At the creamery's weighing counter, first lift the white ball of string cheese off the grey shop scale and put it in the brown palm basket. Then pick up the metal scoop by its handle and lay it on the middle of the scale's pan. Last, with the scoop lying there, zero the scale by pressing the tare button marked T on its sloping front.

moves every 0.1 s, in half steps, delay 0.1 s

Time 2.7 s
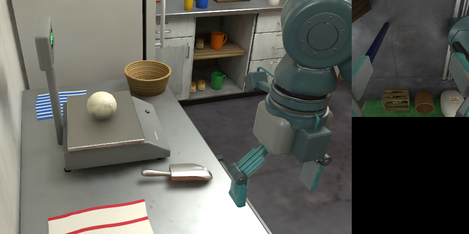C533 R536583335500600500594500533096e559536330

hold
B502500500
B507500500
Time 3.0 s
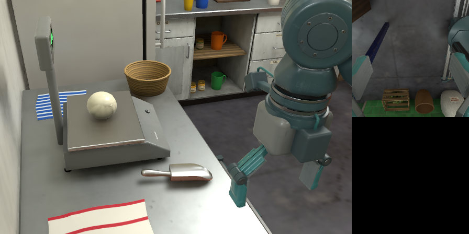C533 R536583335500600500594500533096e558536330

B515500500
B524500500
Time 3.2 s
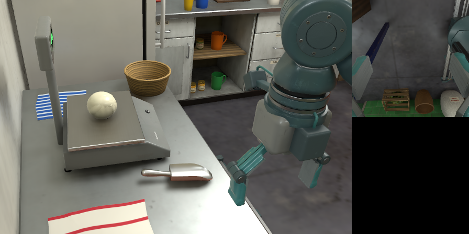C533 R536582337500600500594500533096e558536333

B532500500
B539500500
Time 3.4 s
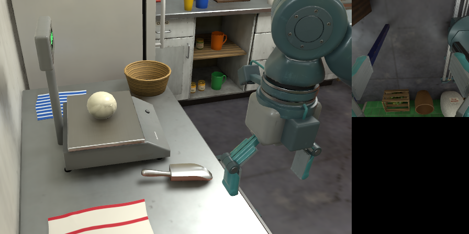C533 R534582341500600500594500533096e557536335

B546500500
B552500501
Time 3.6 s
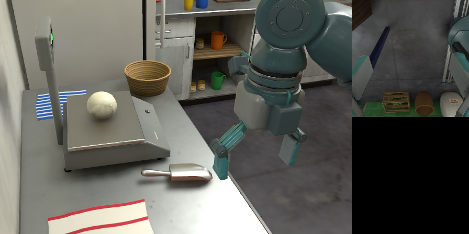C533 R530582352500600500594500533096e553536347

B558501501
B563501501
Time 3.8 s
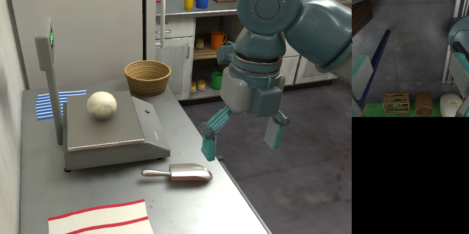C533 R526582363500600500594500534096e548536358

B567500500
B570499500
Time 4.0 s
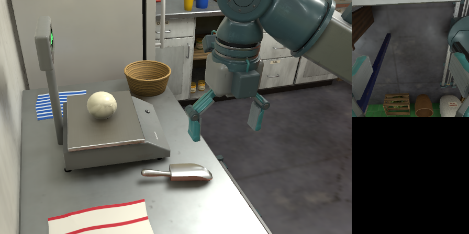C533 R521583375500600500594500534096e544536370

B573500500
B575501501
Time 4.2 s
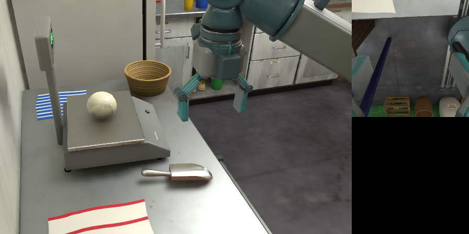C533 R517582389500600500594500534096e539536385

B576500501
B576500500
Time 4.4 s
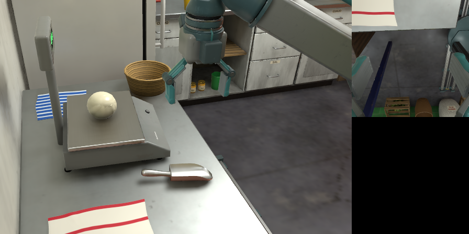C533 R511583404500600500594500534096e533536399

B575500500
B573500500
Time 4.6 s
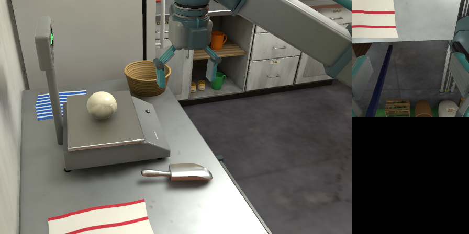C533 R506582419500600500594500534096e528536414

B571500501
B568500501
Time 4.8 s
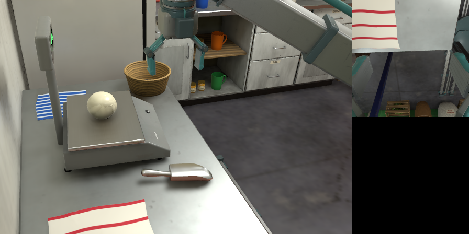C533 R501583433500600500594500534096e523536428

B564500501
B559500500
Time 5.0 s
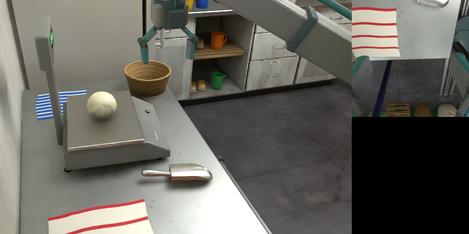C533 R496583445500600500594500534096e519536440

B553500500
B547500500
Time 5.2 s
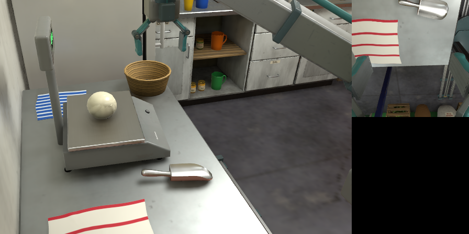C533 R492583456500600500594500534096e515536451

B540500500
B533500500
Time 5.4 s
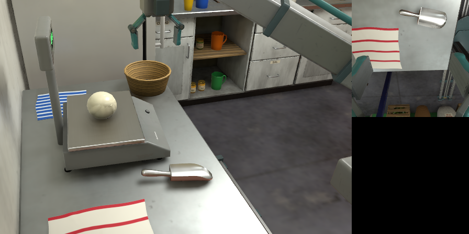C533 R489583464500600500594500534096e512536459

B525500500
B517500500
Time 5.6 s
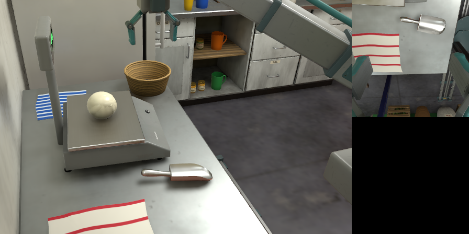C533 R487583469500600500594500534096e510536464

B509500500
hold
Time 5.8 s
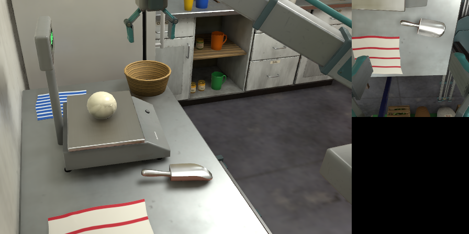C533 R487583471500600500594500534096e509536466

hold
hold
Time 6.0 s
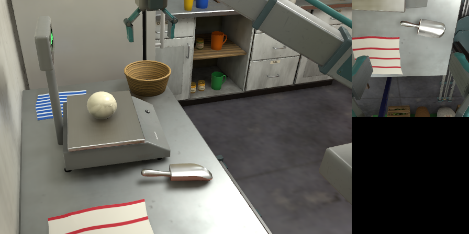C533 R487583471500600500594500534096e509536466

hold
hold
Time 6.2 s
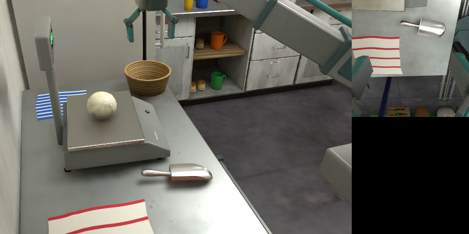C533 R487583471500600500594500534096e509536466

R490514505500496500500
R479532509500492500500
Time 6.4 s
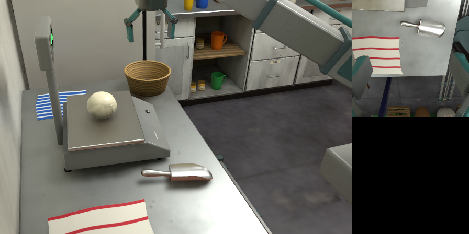C533 R487583471500600500594500534096e509536466

R461558517500488500500
R448578523500484500500
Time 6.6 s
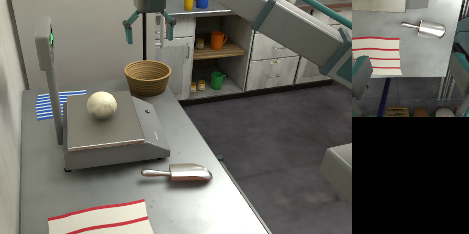C533 R485585472500600500593500536096e508537467

R438594528500480500500
R430602531500478500500
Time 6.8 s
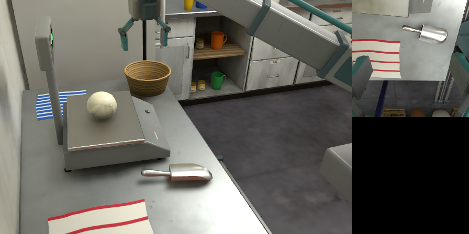C533 R481591474500600500592500540096e505542468

R425608534500476500500
R423612533500476500500
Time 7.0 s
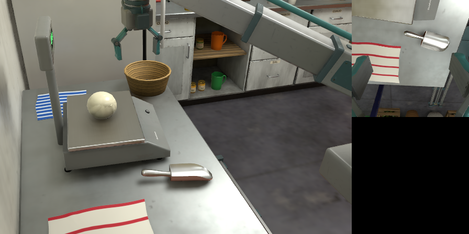C533 R475601477500600500588500547096e498552471

R423612533500476500500
R425612534500476500500
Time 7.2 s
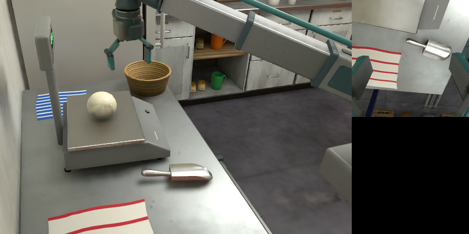C533 R470607479501600500586500551096e495555473

R432604532499478502500
R437592530499480502500
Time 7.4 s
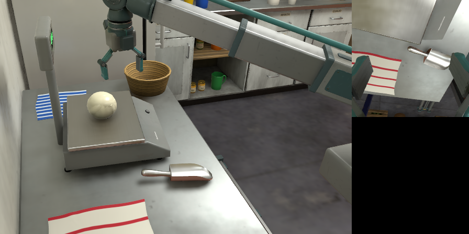C533 R464616481501600500583499556096e489563475

R451572522501484503500
R464554516502488501500
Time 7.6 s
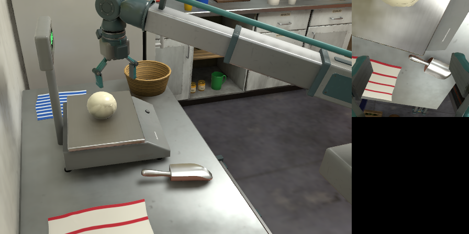C533 R460623483500600499580500560096e484569477

R479534511
R490518505500496500500
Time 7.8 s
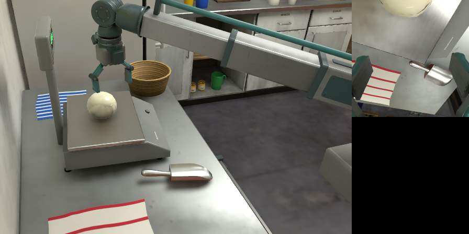C533 R457627485500600500577500563096e480575479

hold
hold
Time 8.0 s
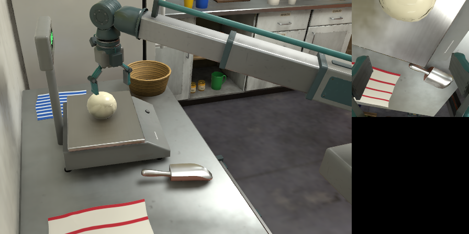C533 R456628485500600500577500564096e480575479

R500500500
hold
R499500502
R491510512
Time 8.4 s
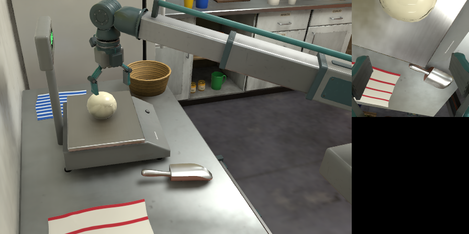C533 R456628485500600500577500564096e480575479

R481524521
R470542534
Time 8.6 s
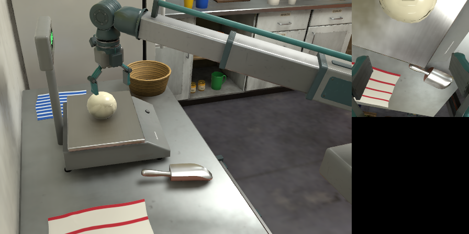C533 R455629486500600500577500564096e479576480

R463556542
R462562543
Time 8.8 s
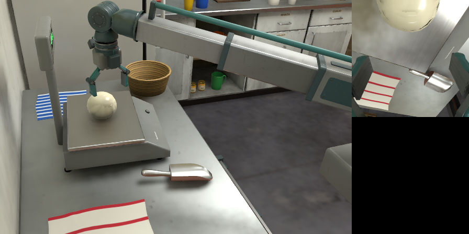C533 R453633489500600500577500564096e477580483

R465564540
R472564534
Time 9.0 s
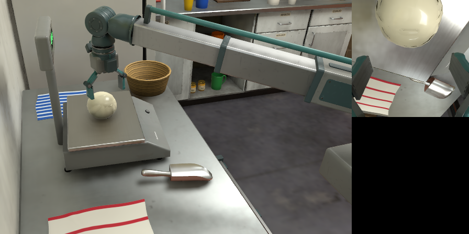C533 R450638492500600500577500564096e474584486

R476566529
R479566526
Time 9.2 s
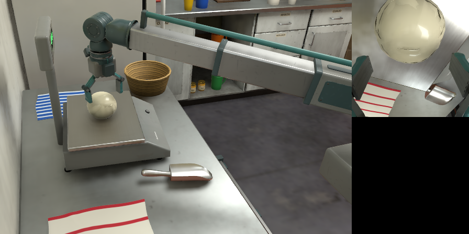C533 R448643495500600500577500564096e472588488

R481566523
R485558518
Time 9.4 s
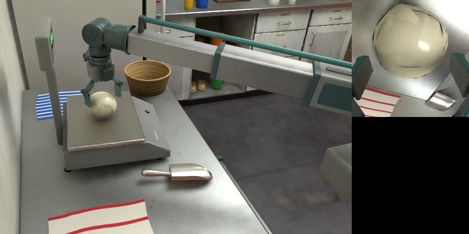C533 R446648497500600500577500564096e470593490

R488548515
R493532508
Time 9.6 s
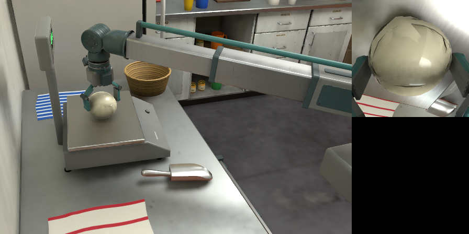C533 R445652498500600500577500564096e469596491

R496518505
hold
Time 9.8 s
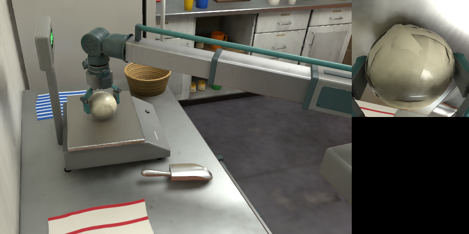C533 R445654498500600500577500564096e469598491

hold
R500500500500500500460
R500500500500500500460
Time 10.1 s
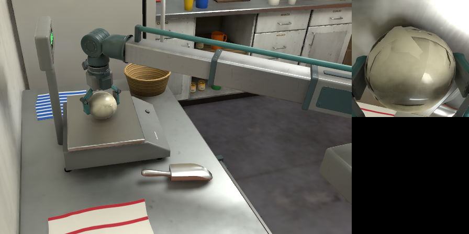C533 R445654498500600500577500564096e469598491

R500500500500500500460
R500500500500500500460
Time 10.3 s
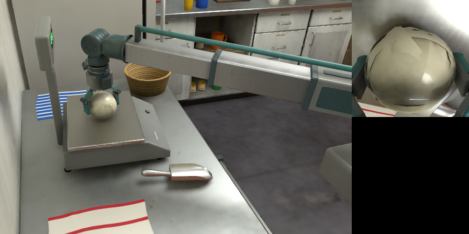C533 R445654498500600500577500564087e469598491

R500500500500500500490
R500500500500500500490
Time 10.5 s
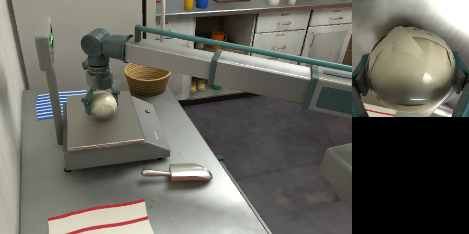C533 R445654498500600500577500564086e469598491

R500500500500500500490
hold
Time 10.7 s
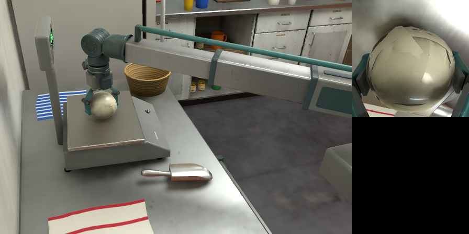C533 R445654498500600500577500564085e469598491

hold
hold
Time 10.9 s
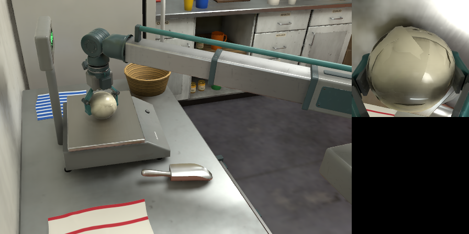C533 R445654498500600500577500564085e469598491

hold
R502480507
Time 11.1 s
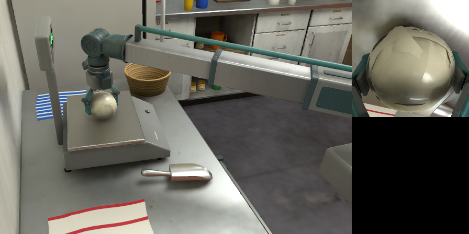C533 R445654498500600500577500564085e469598491

R504458517
R512430541
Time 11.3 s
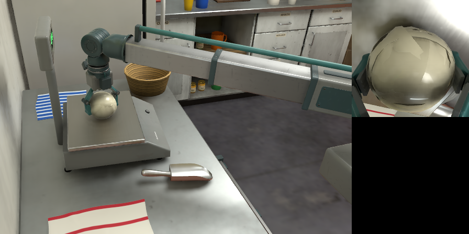C533 R445654498500600500577500564085e469598491

R521416568
R532426602
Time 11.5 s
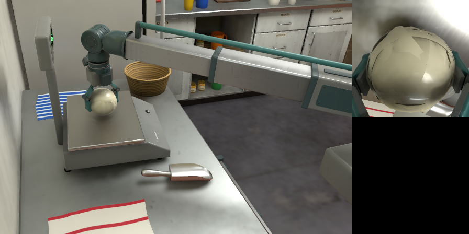C533 R446648501500600500577500564085e470592495

R538448626
R545472641
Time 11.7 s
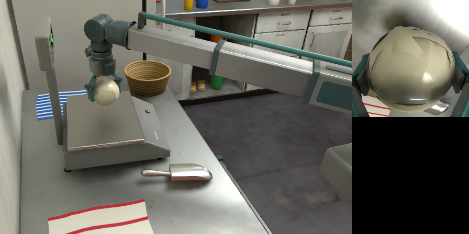C533 R447644507500600500577500564085e471589499

R547486648
R547494653
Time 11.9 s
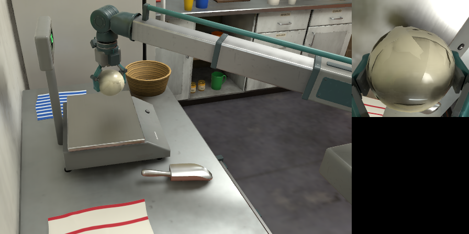C533 R450641517500600500577500564085e474586508

R547494653
R547496653
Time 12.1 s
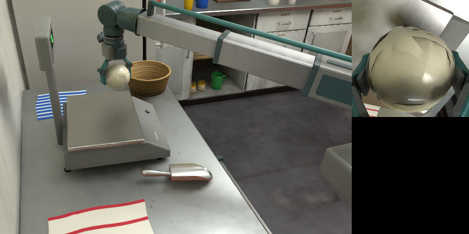C533 R455640531500600499577500564085e478586523

R547496653
R547498653
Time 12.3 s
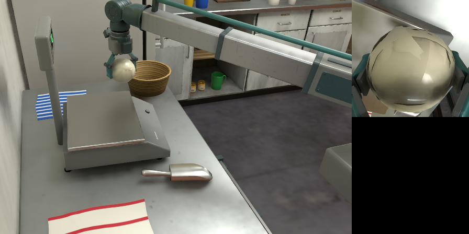C533 R457640540500600499577500564085e480586529

R547498653
R547498653
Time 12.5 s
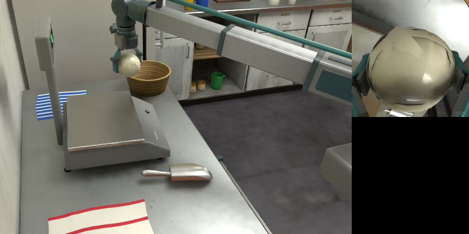C533 R462640554500600499577500564085e484586544

R547498653
R547502653
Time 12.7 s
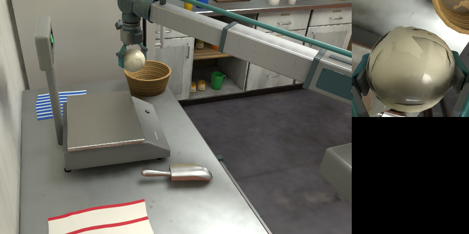C533 R465640566500600500577500564085e487586555

R546508650
R542522638
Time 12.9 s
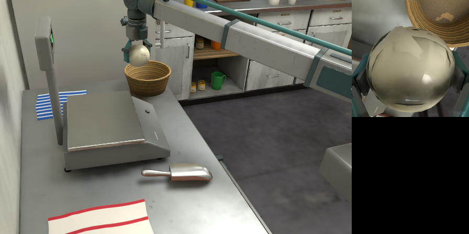C533 R469641577500600499577500564085e490586565

R538534621
R529542592
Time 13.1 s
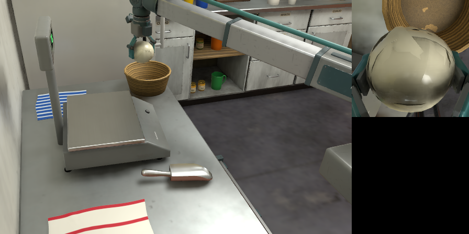C533 R471642586500600499577500564085e491587570

R521540563
R513528535
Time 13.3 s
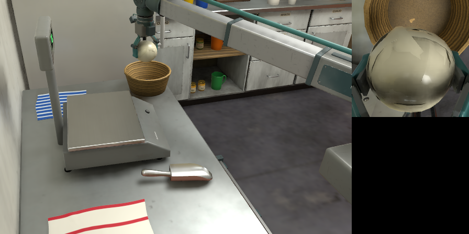C533 R474646595500600499577500564085e494591580

hold
hold
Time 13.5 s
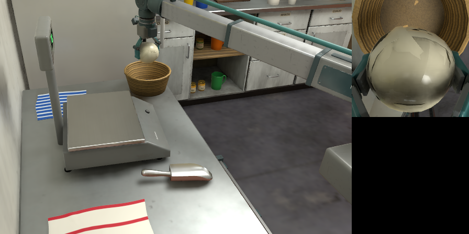C533 R475648598500600500577500564085e494593582

hold
hold
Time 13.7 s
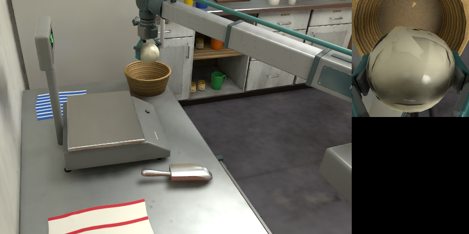C533 R475649598500600500577500564085e494593582

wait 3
R501496498
hold
hold
R499512497
R499532497
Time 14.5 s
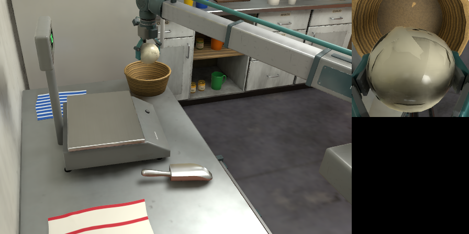C533 R475649598500600500577500564085e494594582

R499558497
R498576499
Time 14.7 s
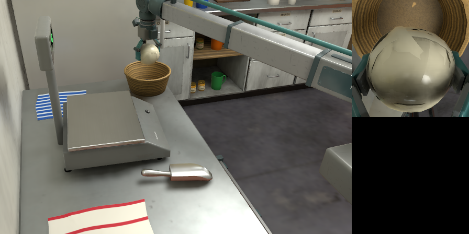C533 R475651598500600500577500564085e494597582

R498588499
R500592500
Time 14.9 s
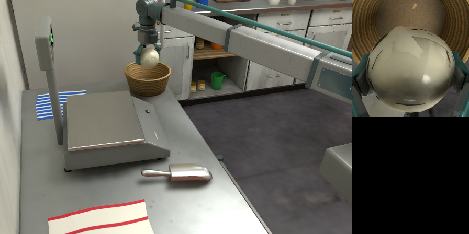C533 R475657598500600500577500564085e494603582

R500588500
R500578500
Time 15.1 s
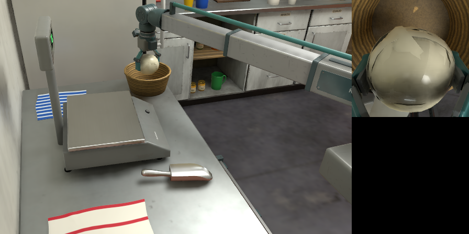C533 R475663598500600500577500564085e494606582

R500564500
R500550500
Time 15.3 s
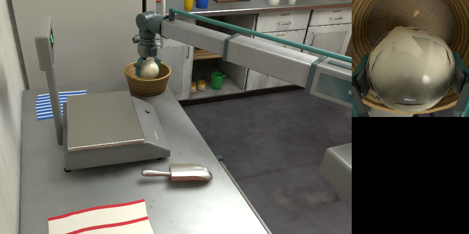C533 R475671598500600500577500564085e494615582

R501540498
R501532498
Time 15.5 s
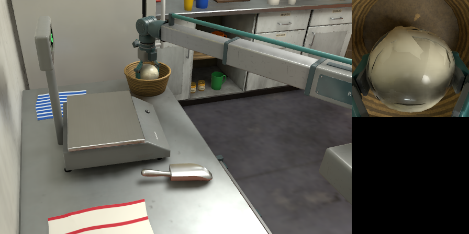C533 R475675598500600500577500564085e494618582

R501520498
R500512500502500501511
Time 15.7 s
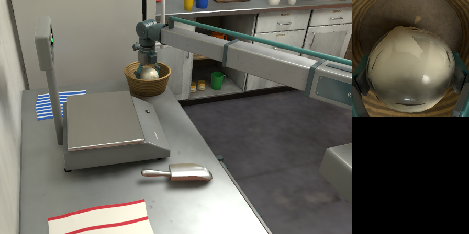C533 R475678598500600500577500564085e494620582

hold
hold
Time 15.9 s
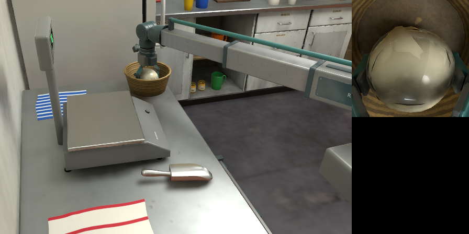C533 R475679598500600500577500564087e494620581

R502500501500500500500
R500502500
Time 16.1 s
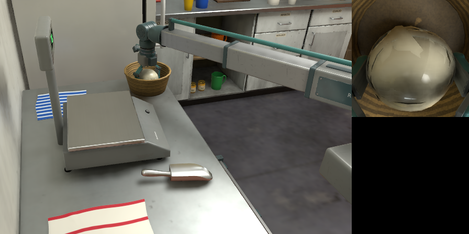C533 R475679598500600501577500564096e494620581

hold
hold
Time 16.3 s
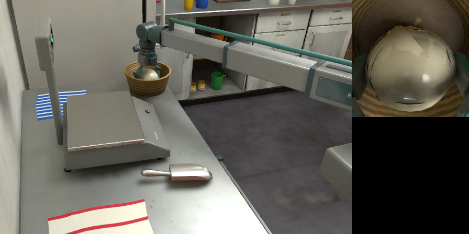C533 R475679598500600500577500564096e494621581

R500478500
R500454500
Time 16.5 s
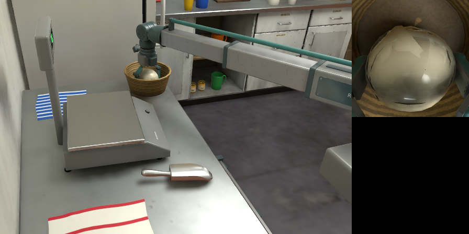C533 R475679598500600500577500564096e494620581

R500416500
R501388496
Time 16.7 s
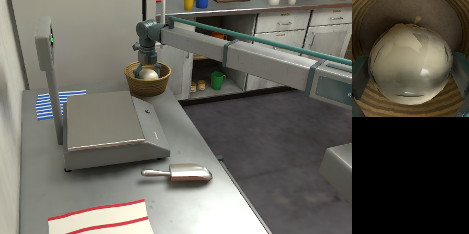C533 R475675598500600500577500564096e494619581

R504370482
R508366462500498500496
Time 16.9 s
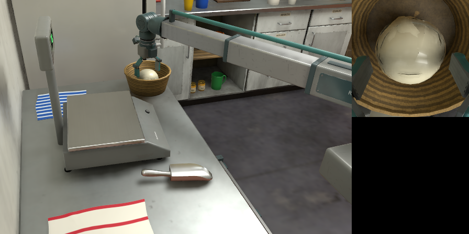C533 R475664598500600500577500564096e494607581

R515388427500488500500
R521416394500478500493
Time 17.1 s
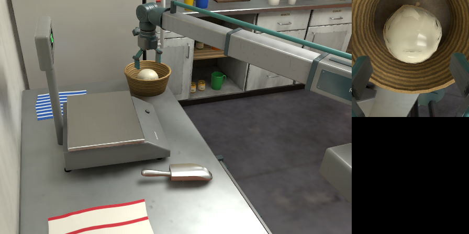C533 R476657595500600500577500564094e494603580

R526454369500470500500
R527478354500468500497
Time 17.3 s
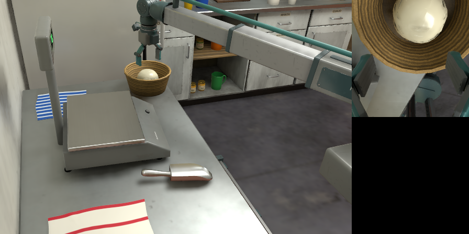C533 R477650587500600501573500569089e496596573

R529496349498468499500
R531502345498468499497
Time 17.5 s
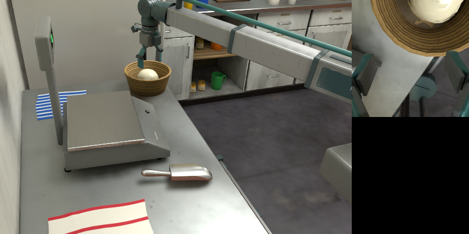C533 R480649573500600501565500576086e500593558

R531504345498470499500
R531504345500470500497
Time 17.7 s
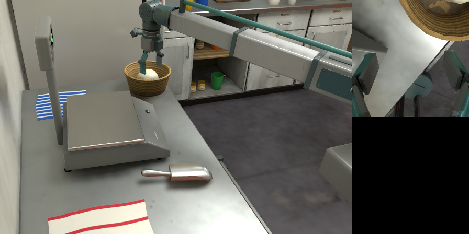C533 R482649561500600500559500581083e503594547

R531504345500470500500
R529506344500468500500
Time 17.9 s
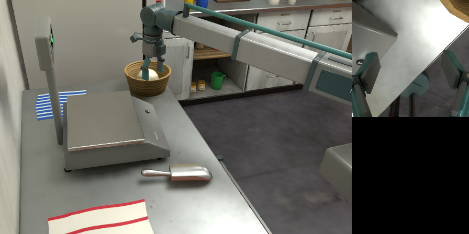C533 R484649550500600500552500585079e505594536

R531506345500468500497
R531506345498470499494
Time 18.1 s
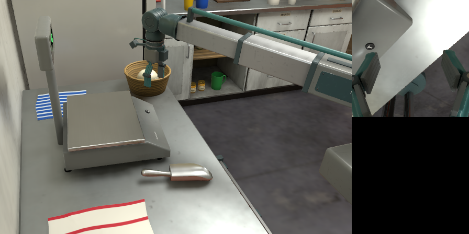C533 R486650541500600501547500588078e507594530

R531504345498470499500
R530504347498470499497
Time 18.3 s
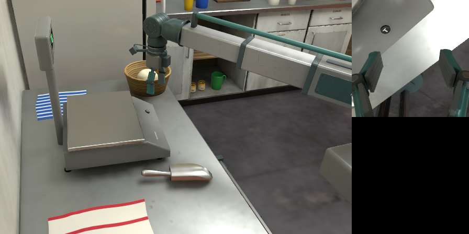C533 R489650526500600500538500593073e511595514

R530504347500470500500
R529504344500470500500
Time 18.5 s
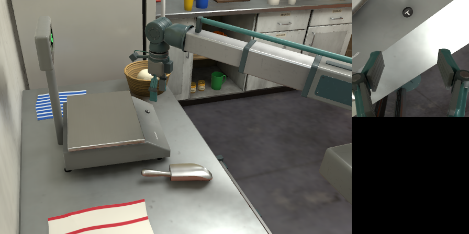C533 R491650515500600500530500595070e514595504

R529504344500470500497
R531506345498470499494
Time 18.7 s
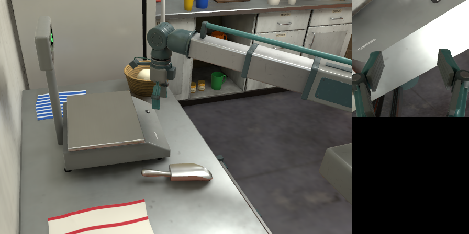C533 R493651503500600501523499597067e516596493

R531506345498470499500
R530508347498470499500
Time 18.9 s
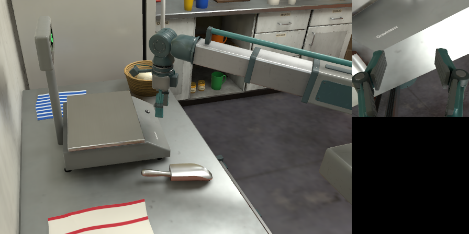C533 R495651491500600500515500599064e519596483

R530512347500470500500
R529520349500470500495
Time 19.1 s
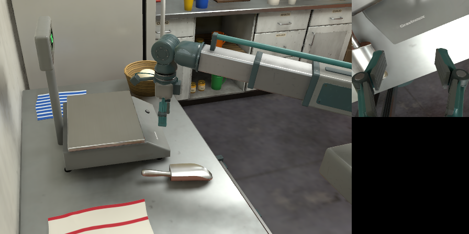C533 R498652479500600500507500600064e522597473

R528530359500472500500
R527536373498472499500
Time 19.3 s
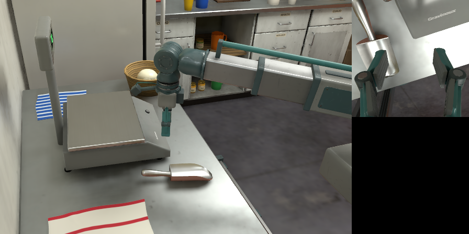C533 R500654468500600501499499600059e524598463

R520538401498476499500
R514534428498482499500
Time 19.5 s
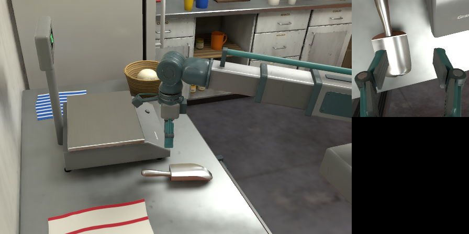C533 R502657459500600501492499600059e526601455

R508522456
hold
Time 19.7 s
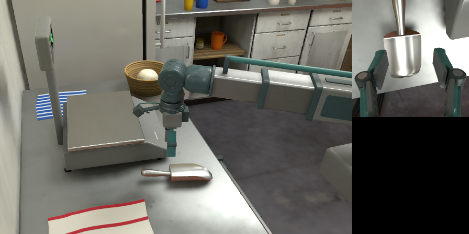C533 R502659455500600500488500599059e527603451

hold
hold
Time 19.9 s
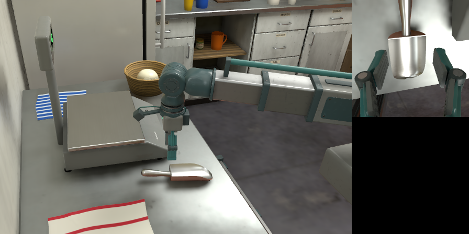C533 R503659454500600500488500599059e527603451

R500502500
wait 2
R500500500
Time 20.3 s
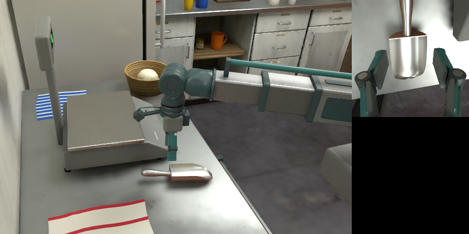C533 R503660454500600500488500599059e527603451

R496508499500500500496
R489524496500502500500
R479542492500504500494
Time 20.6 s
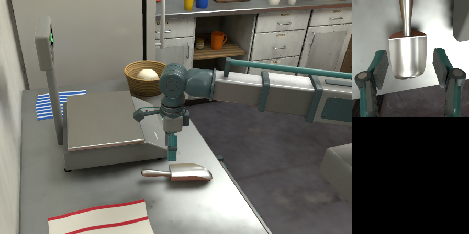C533 R502660454500600500488500599057e527604451

R476558491500506500500
R475564493
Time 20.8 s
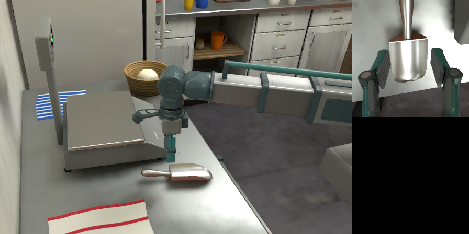C533 R501663453500600500489500599053e525608450

R482566496
R488564498500502500496
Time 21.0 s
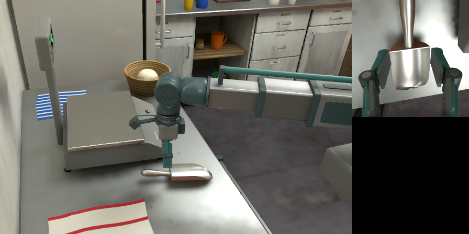C533 R499667453500600500490500599053e524610450

R494564498
R498560499
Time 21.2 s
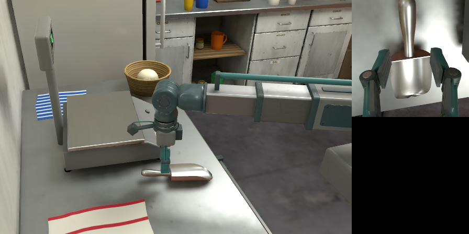C533 R498672453500600500491500600049e523614450

R500552500
R500540500
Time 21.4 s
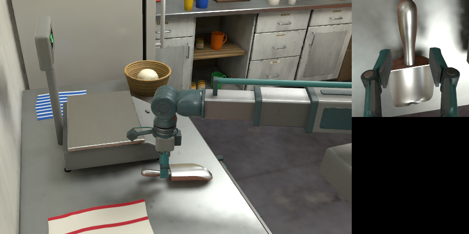C533 R498678452500600500491500600049e522620449

R500524500
hold
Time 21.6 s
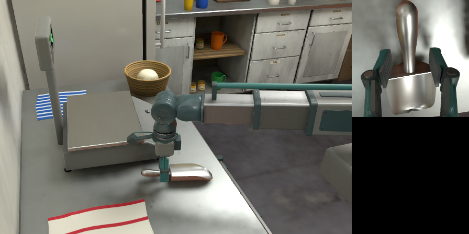C533 R498681452500600500491500600049e522622450

hold
hold
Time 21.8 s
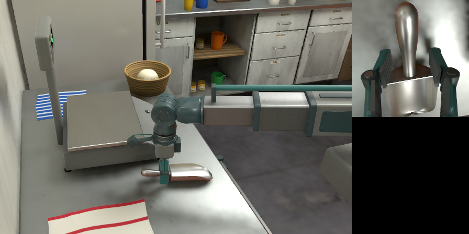C533 R498682452500600500491500600049e522622450

R500500500500500500460
R500500500500500500460
R500500500500500500460
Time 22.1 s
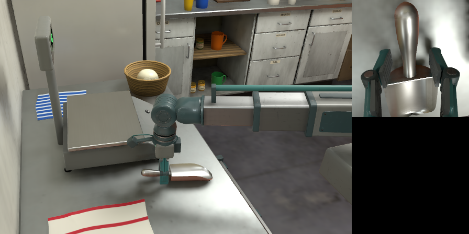C533 R498682452500600500491500600049e523622449

R500500500500500500460
R500500500500500500461
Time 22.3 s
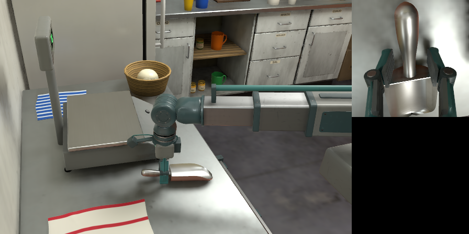C533 R498682452500600500491500600033e523622449

hold
hold
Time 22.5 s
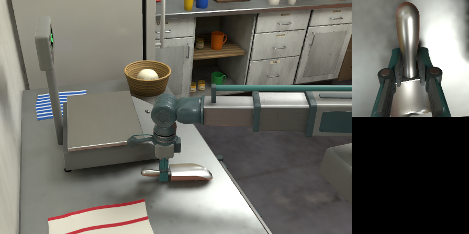C533 R498682452500600500491500600017e522622449

hold
hold
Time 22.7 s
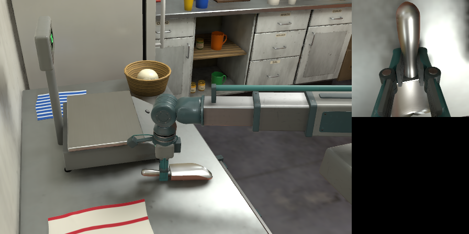C533 R498682452500600500491500600016e523622449

hold
R500478500500508500500
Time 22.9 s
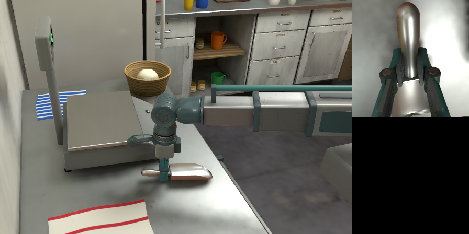C533 R498682452500600500491500600016e523622450

R500454500500516500500
R500416500500528500500
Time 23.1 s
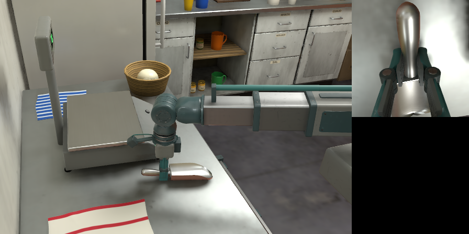C533 R498680452500600500494500600016e523621450

R497390503500540500500
R489370511500550500500
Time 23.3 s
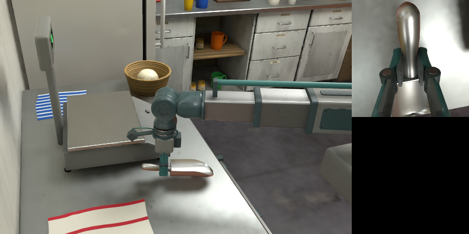C533 R498672452500600500502500600016e523614450

R480362520500558500500
R465368536500562500500
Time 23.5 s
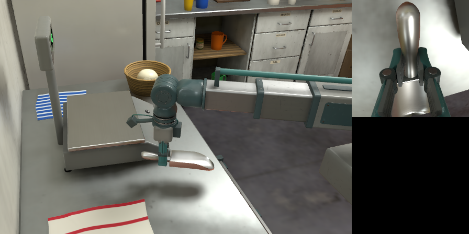C533 R497662454500600500517500599016e522606451

R449380549500566500500
R432402566500568500500
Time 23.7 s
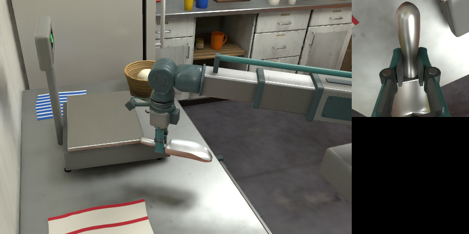C533 R494652457500600500533500594016e519597453

R418422580500568500500
R406446595500564500500
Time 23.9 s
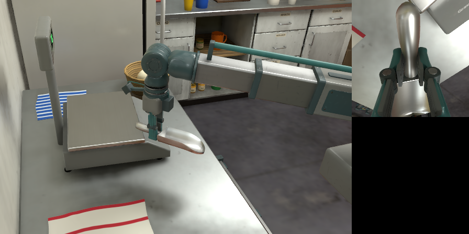C533 R488646462500600500550500587016e513591458

R397466602500562500500
R391480606500558500500
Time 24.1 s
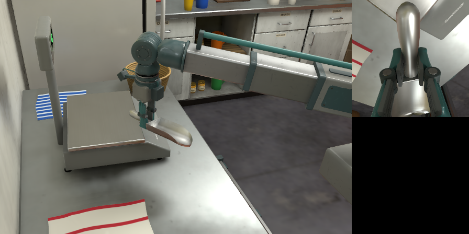C533 R481642470500600500563500578016e505588465

R389490608500556500500
R390494610500554500500
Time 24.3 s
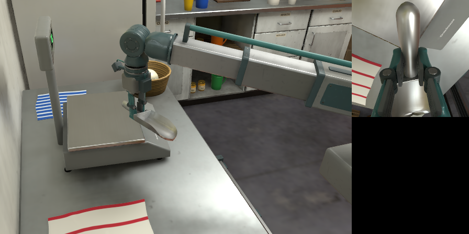C533 R472641478500600500574500567016e496587472

R390496610500554500500
R390500610500552500500
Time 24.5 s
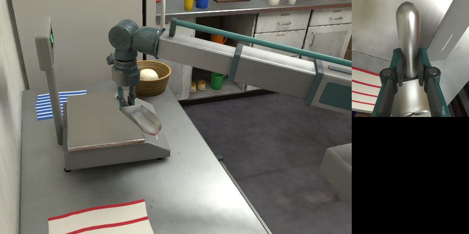C533 R466641484500600500581500559016e492587476

R391504608500550500500
R398518600500546500500
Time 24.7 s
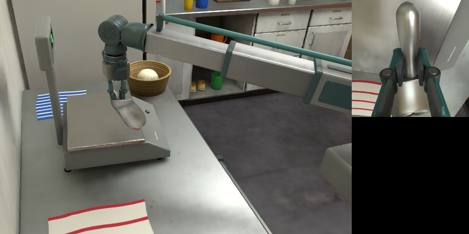C533 R456641494500600500590500544016e479587487

R411528588500540500500
R432538566500530500500
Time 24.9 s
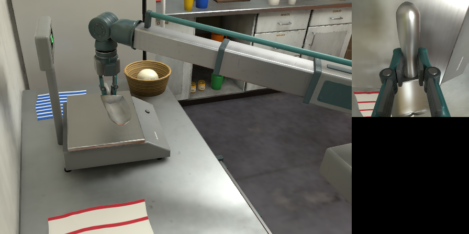C533 R448643502500600500594500533016e472588494

R454538547
R476528525
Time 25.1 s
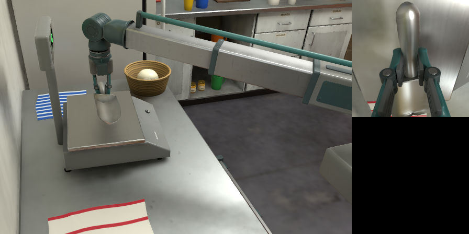C533 R444646506500600500596500527016e467591498

hold
R496506505
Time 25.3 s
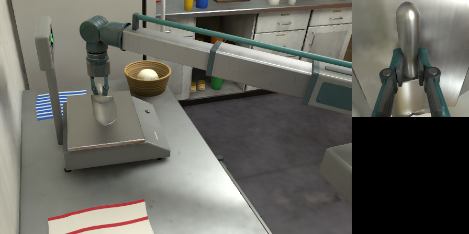C533 R442648507500600500597500526016e466593500

hold
hold
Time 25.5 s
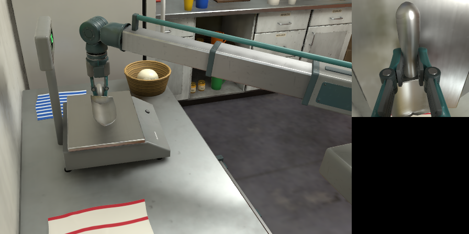C533 R442648508500600500597500526016e466593500

hold
R500510500
R500520500
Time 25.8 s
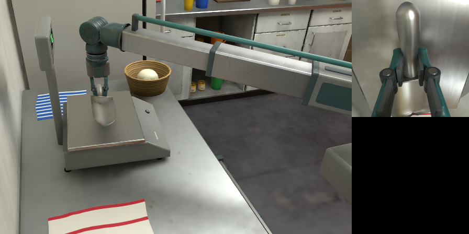C533 R442648508500600500597500526016e466593500

R500530500
R500534500
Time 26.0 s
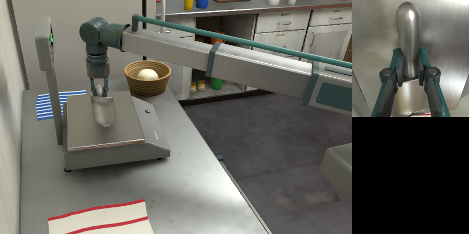C533 R442650508500600500597500526016e466595500

R501532498
R501528498
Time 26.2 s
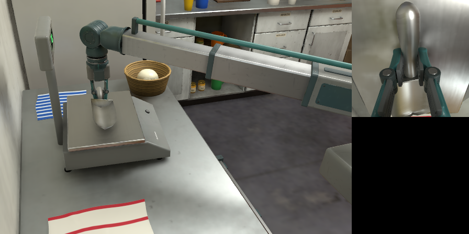C533 R442652508500600500597500526016e466597500

R500518500
R500512500500500500527
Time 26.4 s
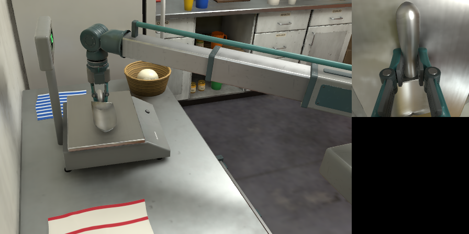C533 R442654508500600500597500526016e466598500

hold
R500502500
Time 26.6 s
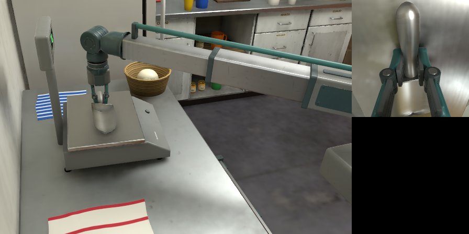C533 R442655508500600500597500526016e466599500

hold
hold
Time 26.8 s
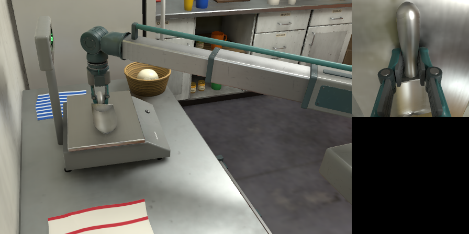C533 R442656508500600500597500526029e466600500

hold
hold
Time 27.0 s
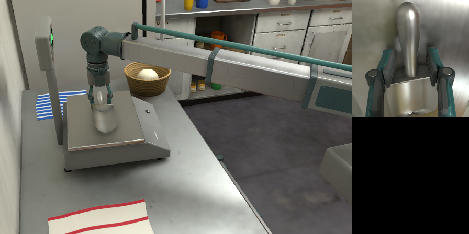C533 R442656508500600500597500526043e466600500

hold
R500478500
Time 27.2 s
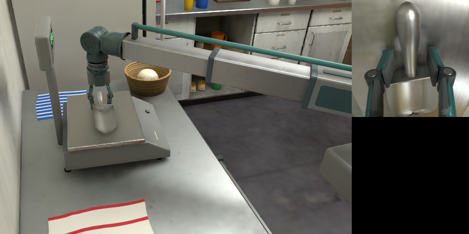C533 R442656508500600500597500526043e466600500

R500454500
R506418502
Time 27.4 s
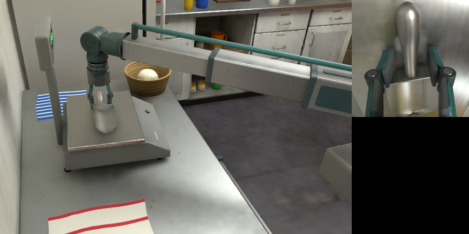C533 R442655508500600500597500526043e466598500

R517400506501500503490
R551416519498500512500
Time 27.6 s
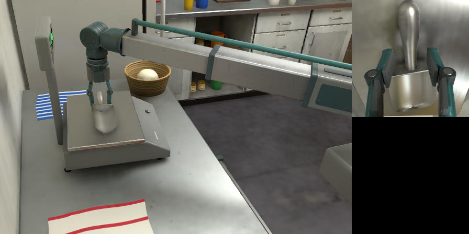C533 R442650508500600500597500526043e466595500

R586450533493500523481
R617490542491500531500
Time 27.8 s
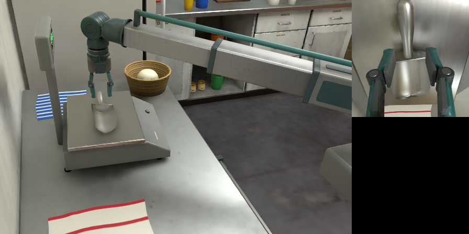C533 R446641509497600500596503526030e473586502

R631514550491500535491
R637528550491500535500
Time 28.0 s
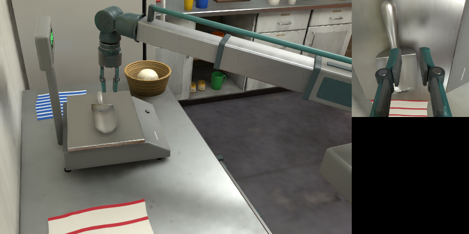C533 R452641511491600498596509526024e480586504

R639534550491500535490
R639538550491500535500
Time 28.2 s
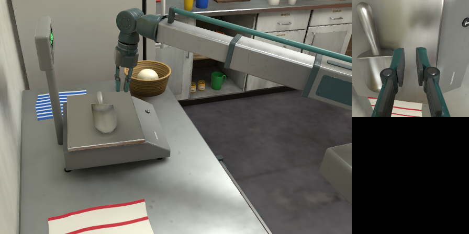C533 R462642515482598495595518526015e495589508

R635542551491500535490
R614552543490500537500
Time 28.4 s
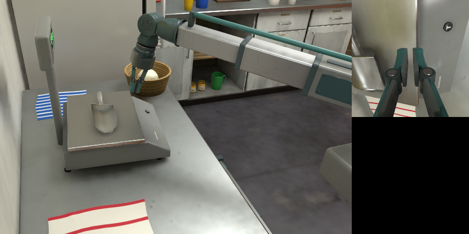C533 R475646520471595492592530525005e517595514

R585562534490500537500
R550566521492500531500
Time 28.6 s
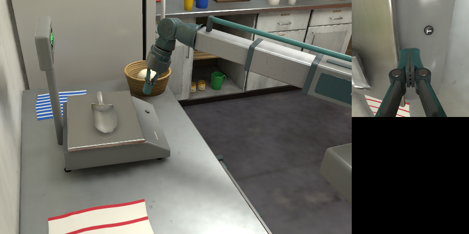C533 R484650523462592490589539524000e530600517

R518558509493500523500
R501538503
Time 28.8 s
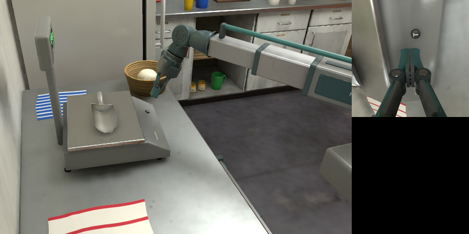C533 R488655525454588488585547524000e536606518

R497520501497500507500
hold
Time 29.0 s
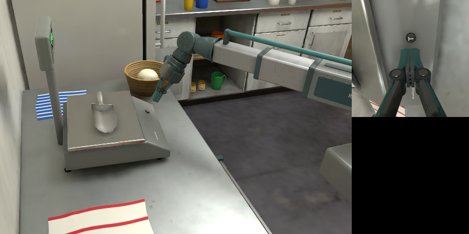C533 R488658525451586487583551523000e537609519

hold
hold
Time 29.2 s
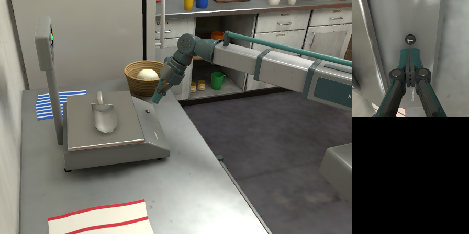C533 R488658525450586486583552523000e537609519

hold
R491514496
R483528494
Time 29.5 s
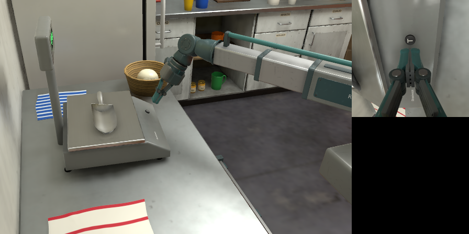C533 R488659525450586486583552523000e537610519

R475540493
R475542493
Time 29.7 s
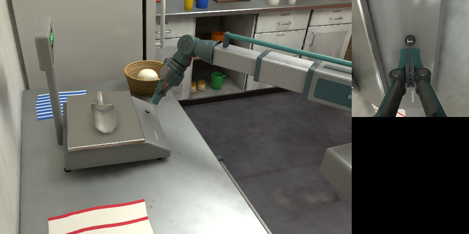C533 R487661525450586486583552523000e535612519

R477538493
R481534495
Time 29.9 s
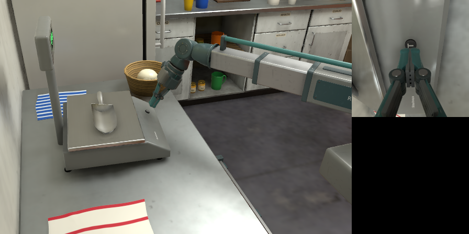C533 R485664524450586486583552523000e534615518

R482530496
R484526496
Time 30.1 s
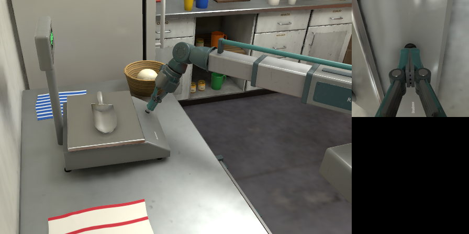C533 R484666524450586486583552523000e533616518

R489520496
hold
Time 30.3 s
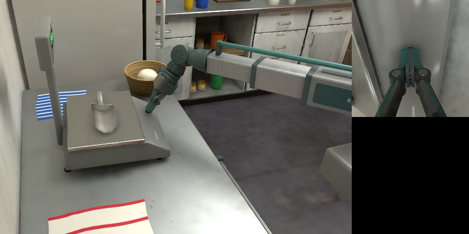C533 R482668523450586486583552523000e531618518

hold
hold
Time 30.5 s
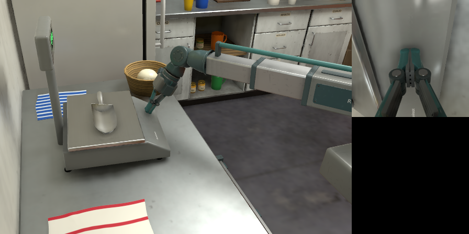C533 R482668523450586486582552523000e531618518

R504492501
R514476503501500498510
R528450506
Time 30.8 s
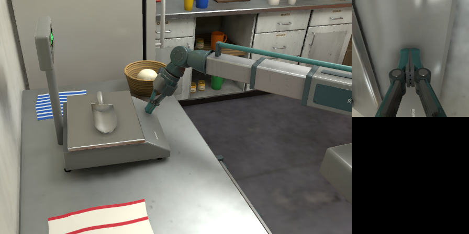C533 R482668523450586486583552523000e532617518

R539426510500500500540
R546406513500500500540
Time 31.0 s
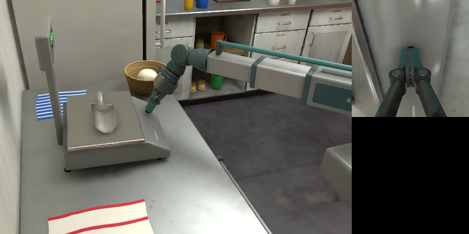C533 R484665524451586487583551523004e534613518

R548396514500500500540
R546398513500500500540
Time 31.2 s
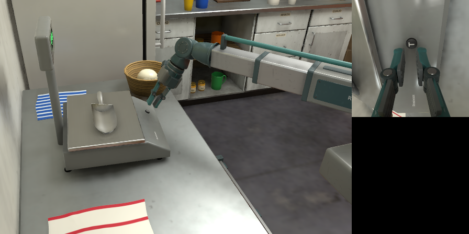C533 R488658525450586487583551523028e537607519

R543408512500500500540
R533426508500500500540
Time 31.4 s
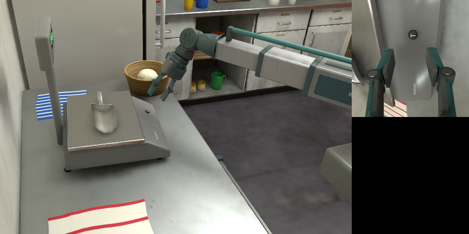C533 R490651526450586487583551523049e539603519

R523446507500500500533
R514468503
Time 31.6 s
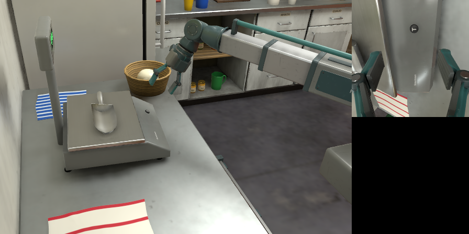C533 R494644526450586487583551523084e543596520

R507484503
hold
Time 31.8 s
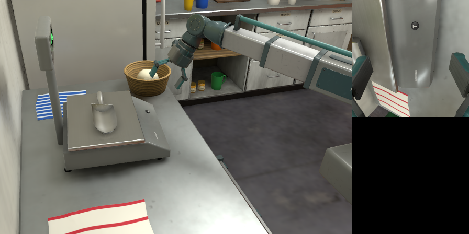C533 R495642527450586487583551523096e543595520

hold
hold
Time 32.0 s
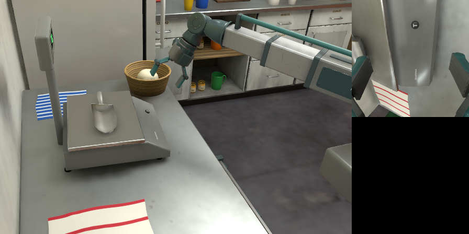C533 R495641527450586487583551523096e544594520

hold
hold
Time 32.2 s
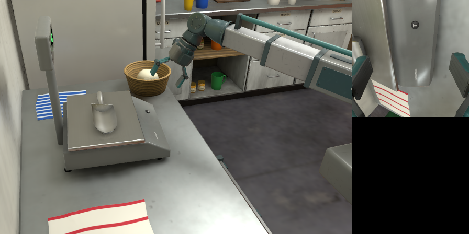C533 R495641527450586487583551523096e544594520

hold
hold
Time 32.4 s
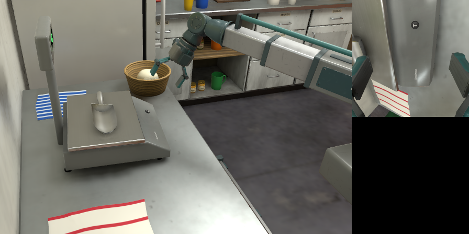C533 R495641527450586487583551523096e544594520

hold
hold
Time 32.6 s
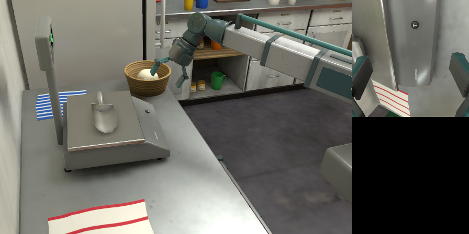C533 R495641527450586487583551523096e544594520

done
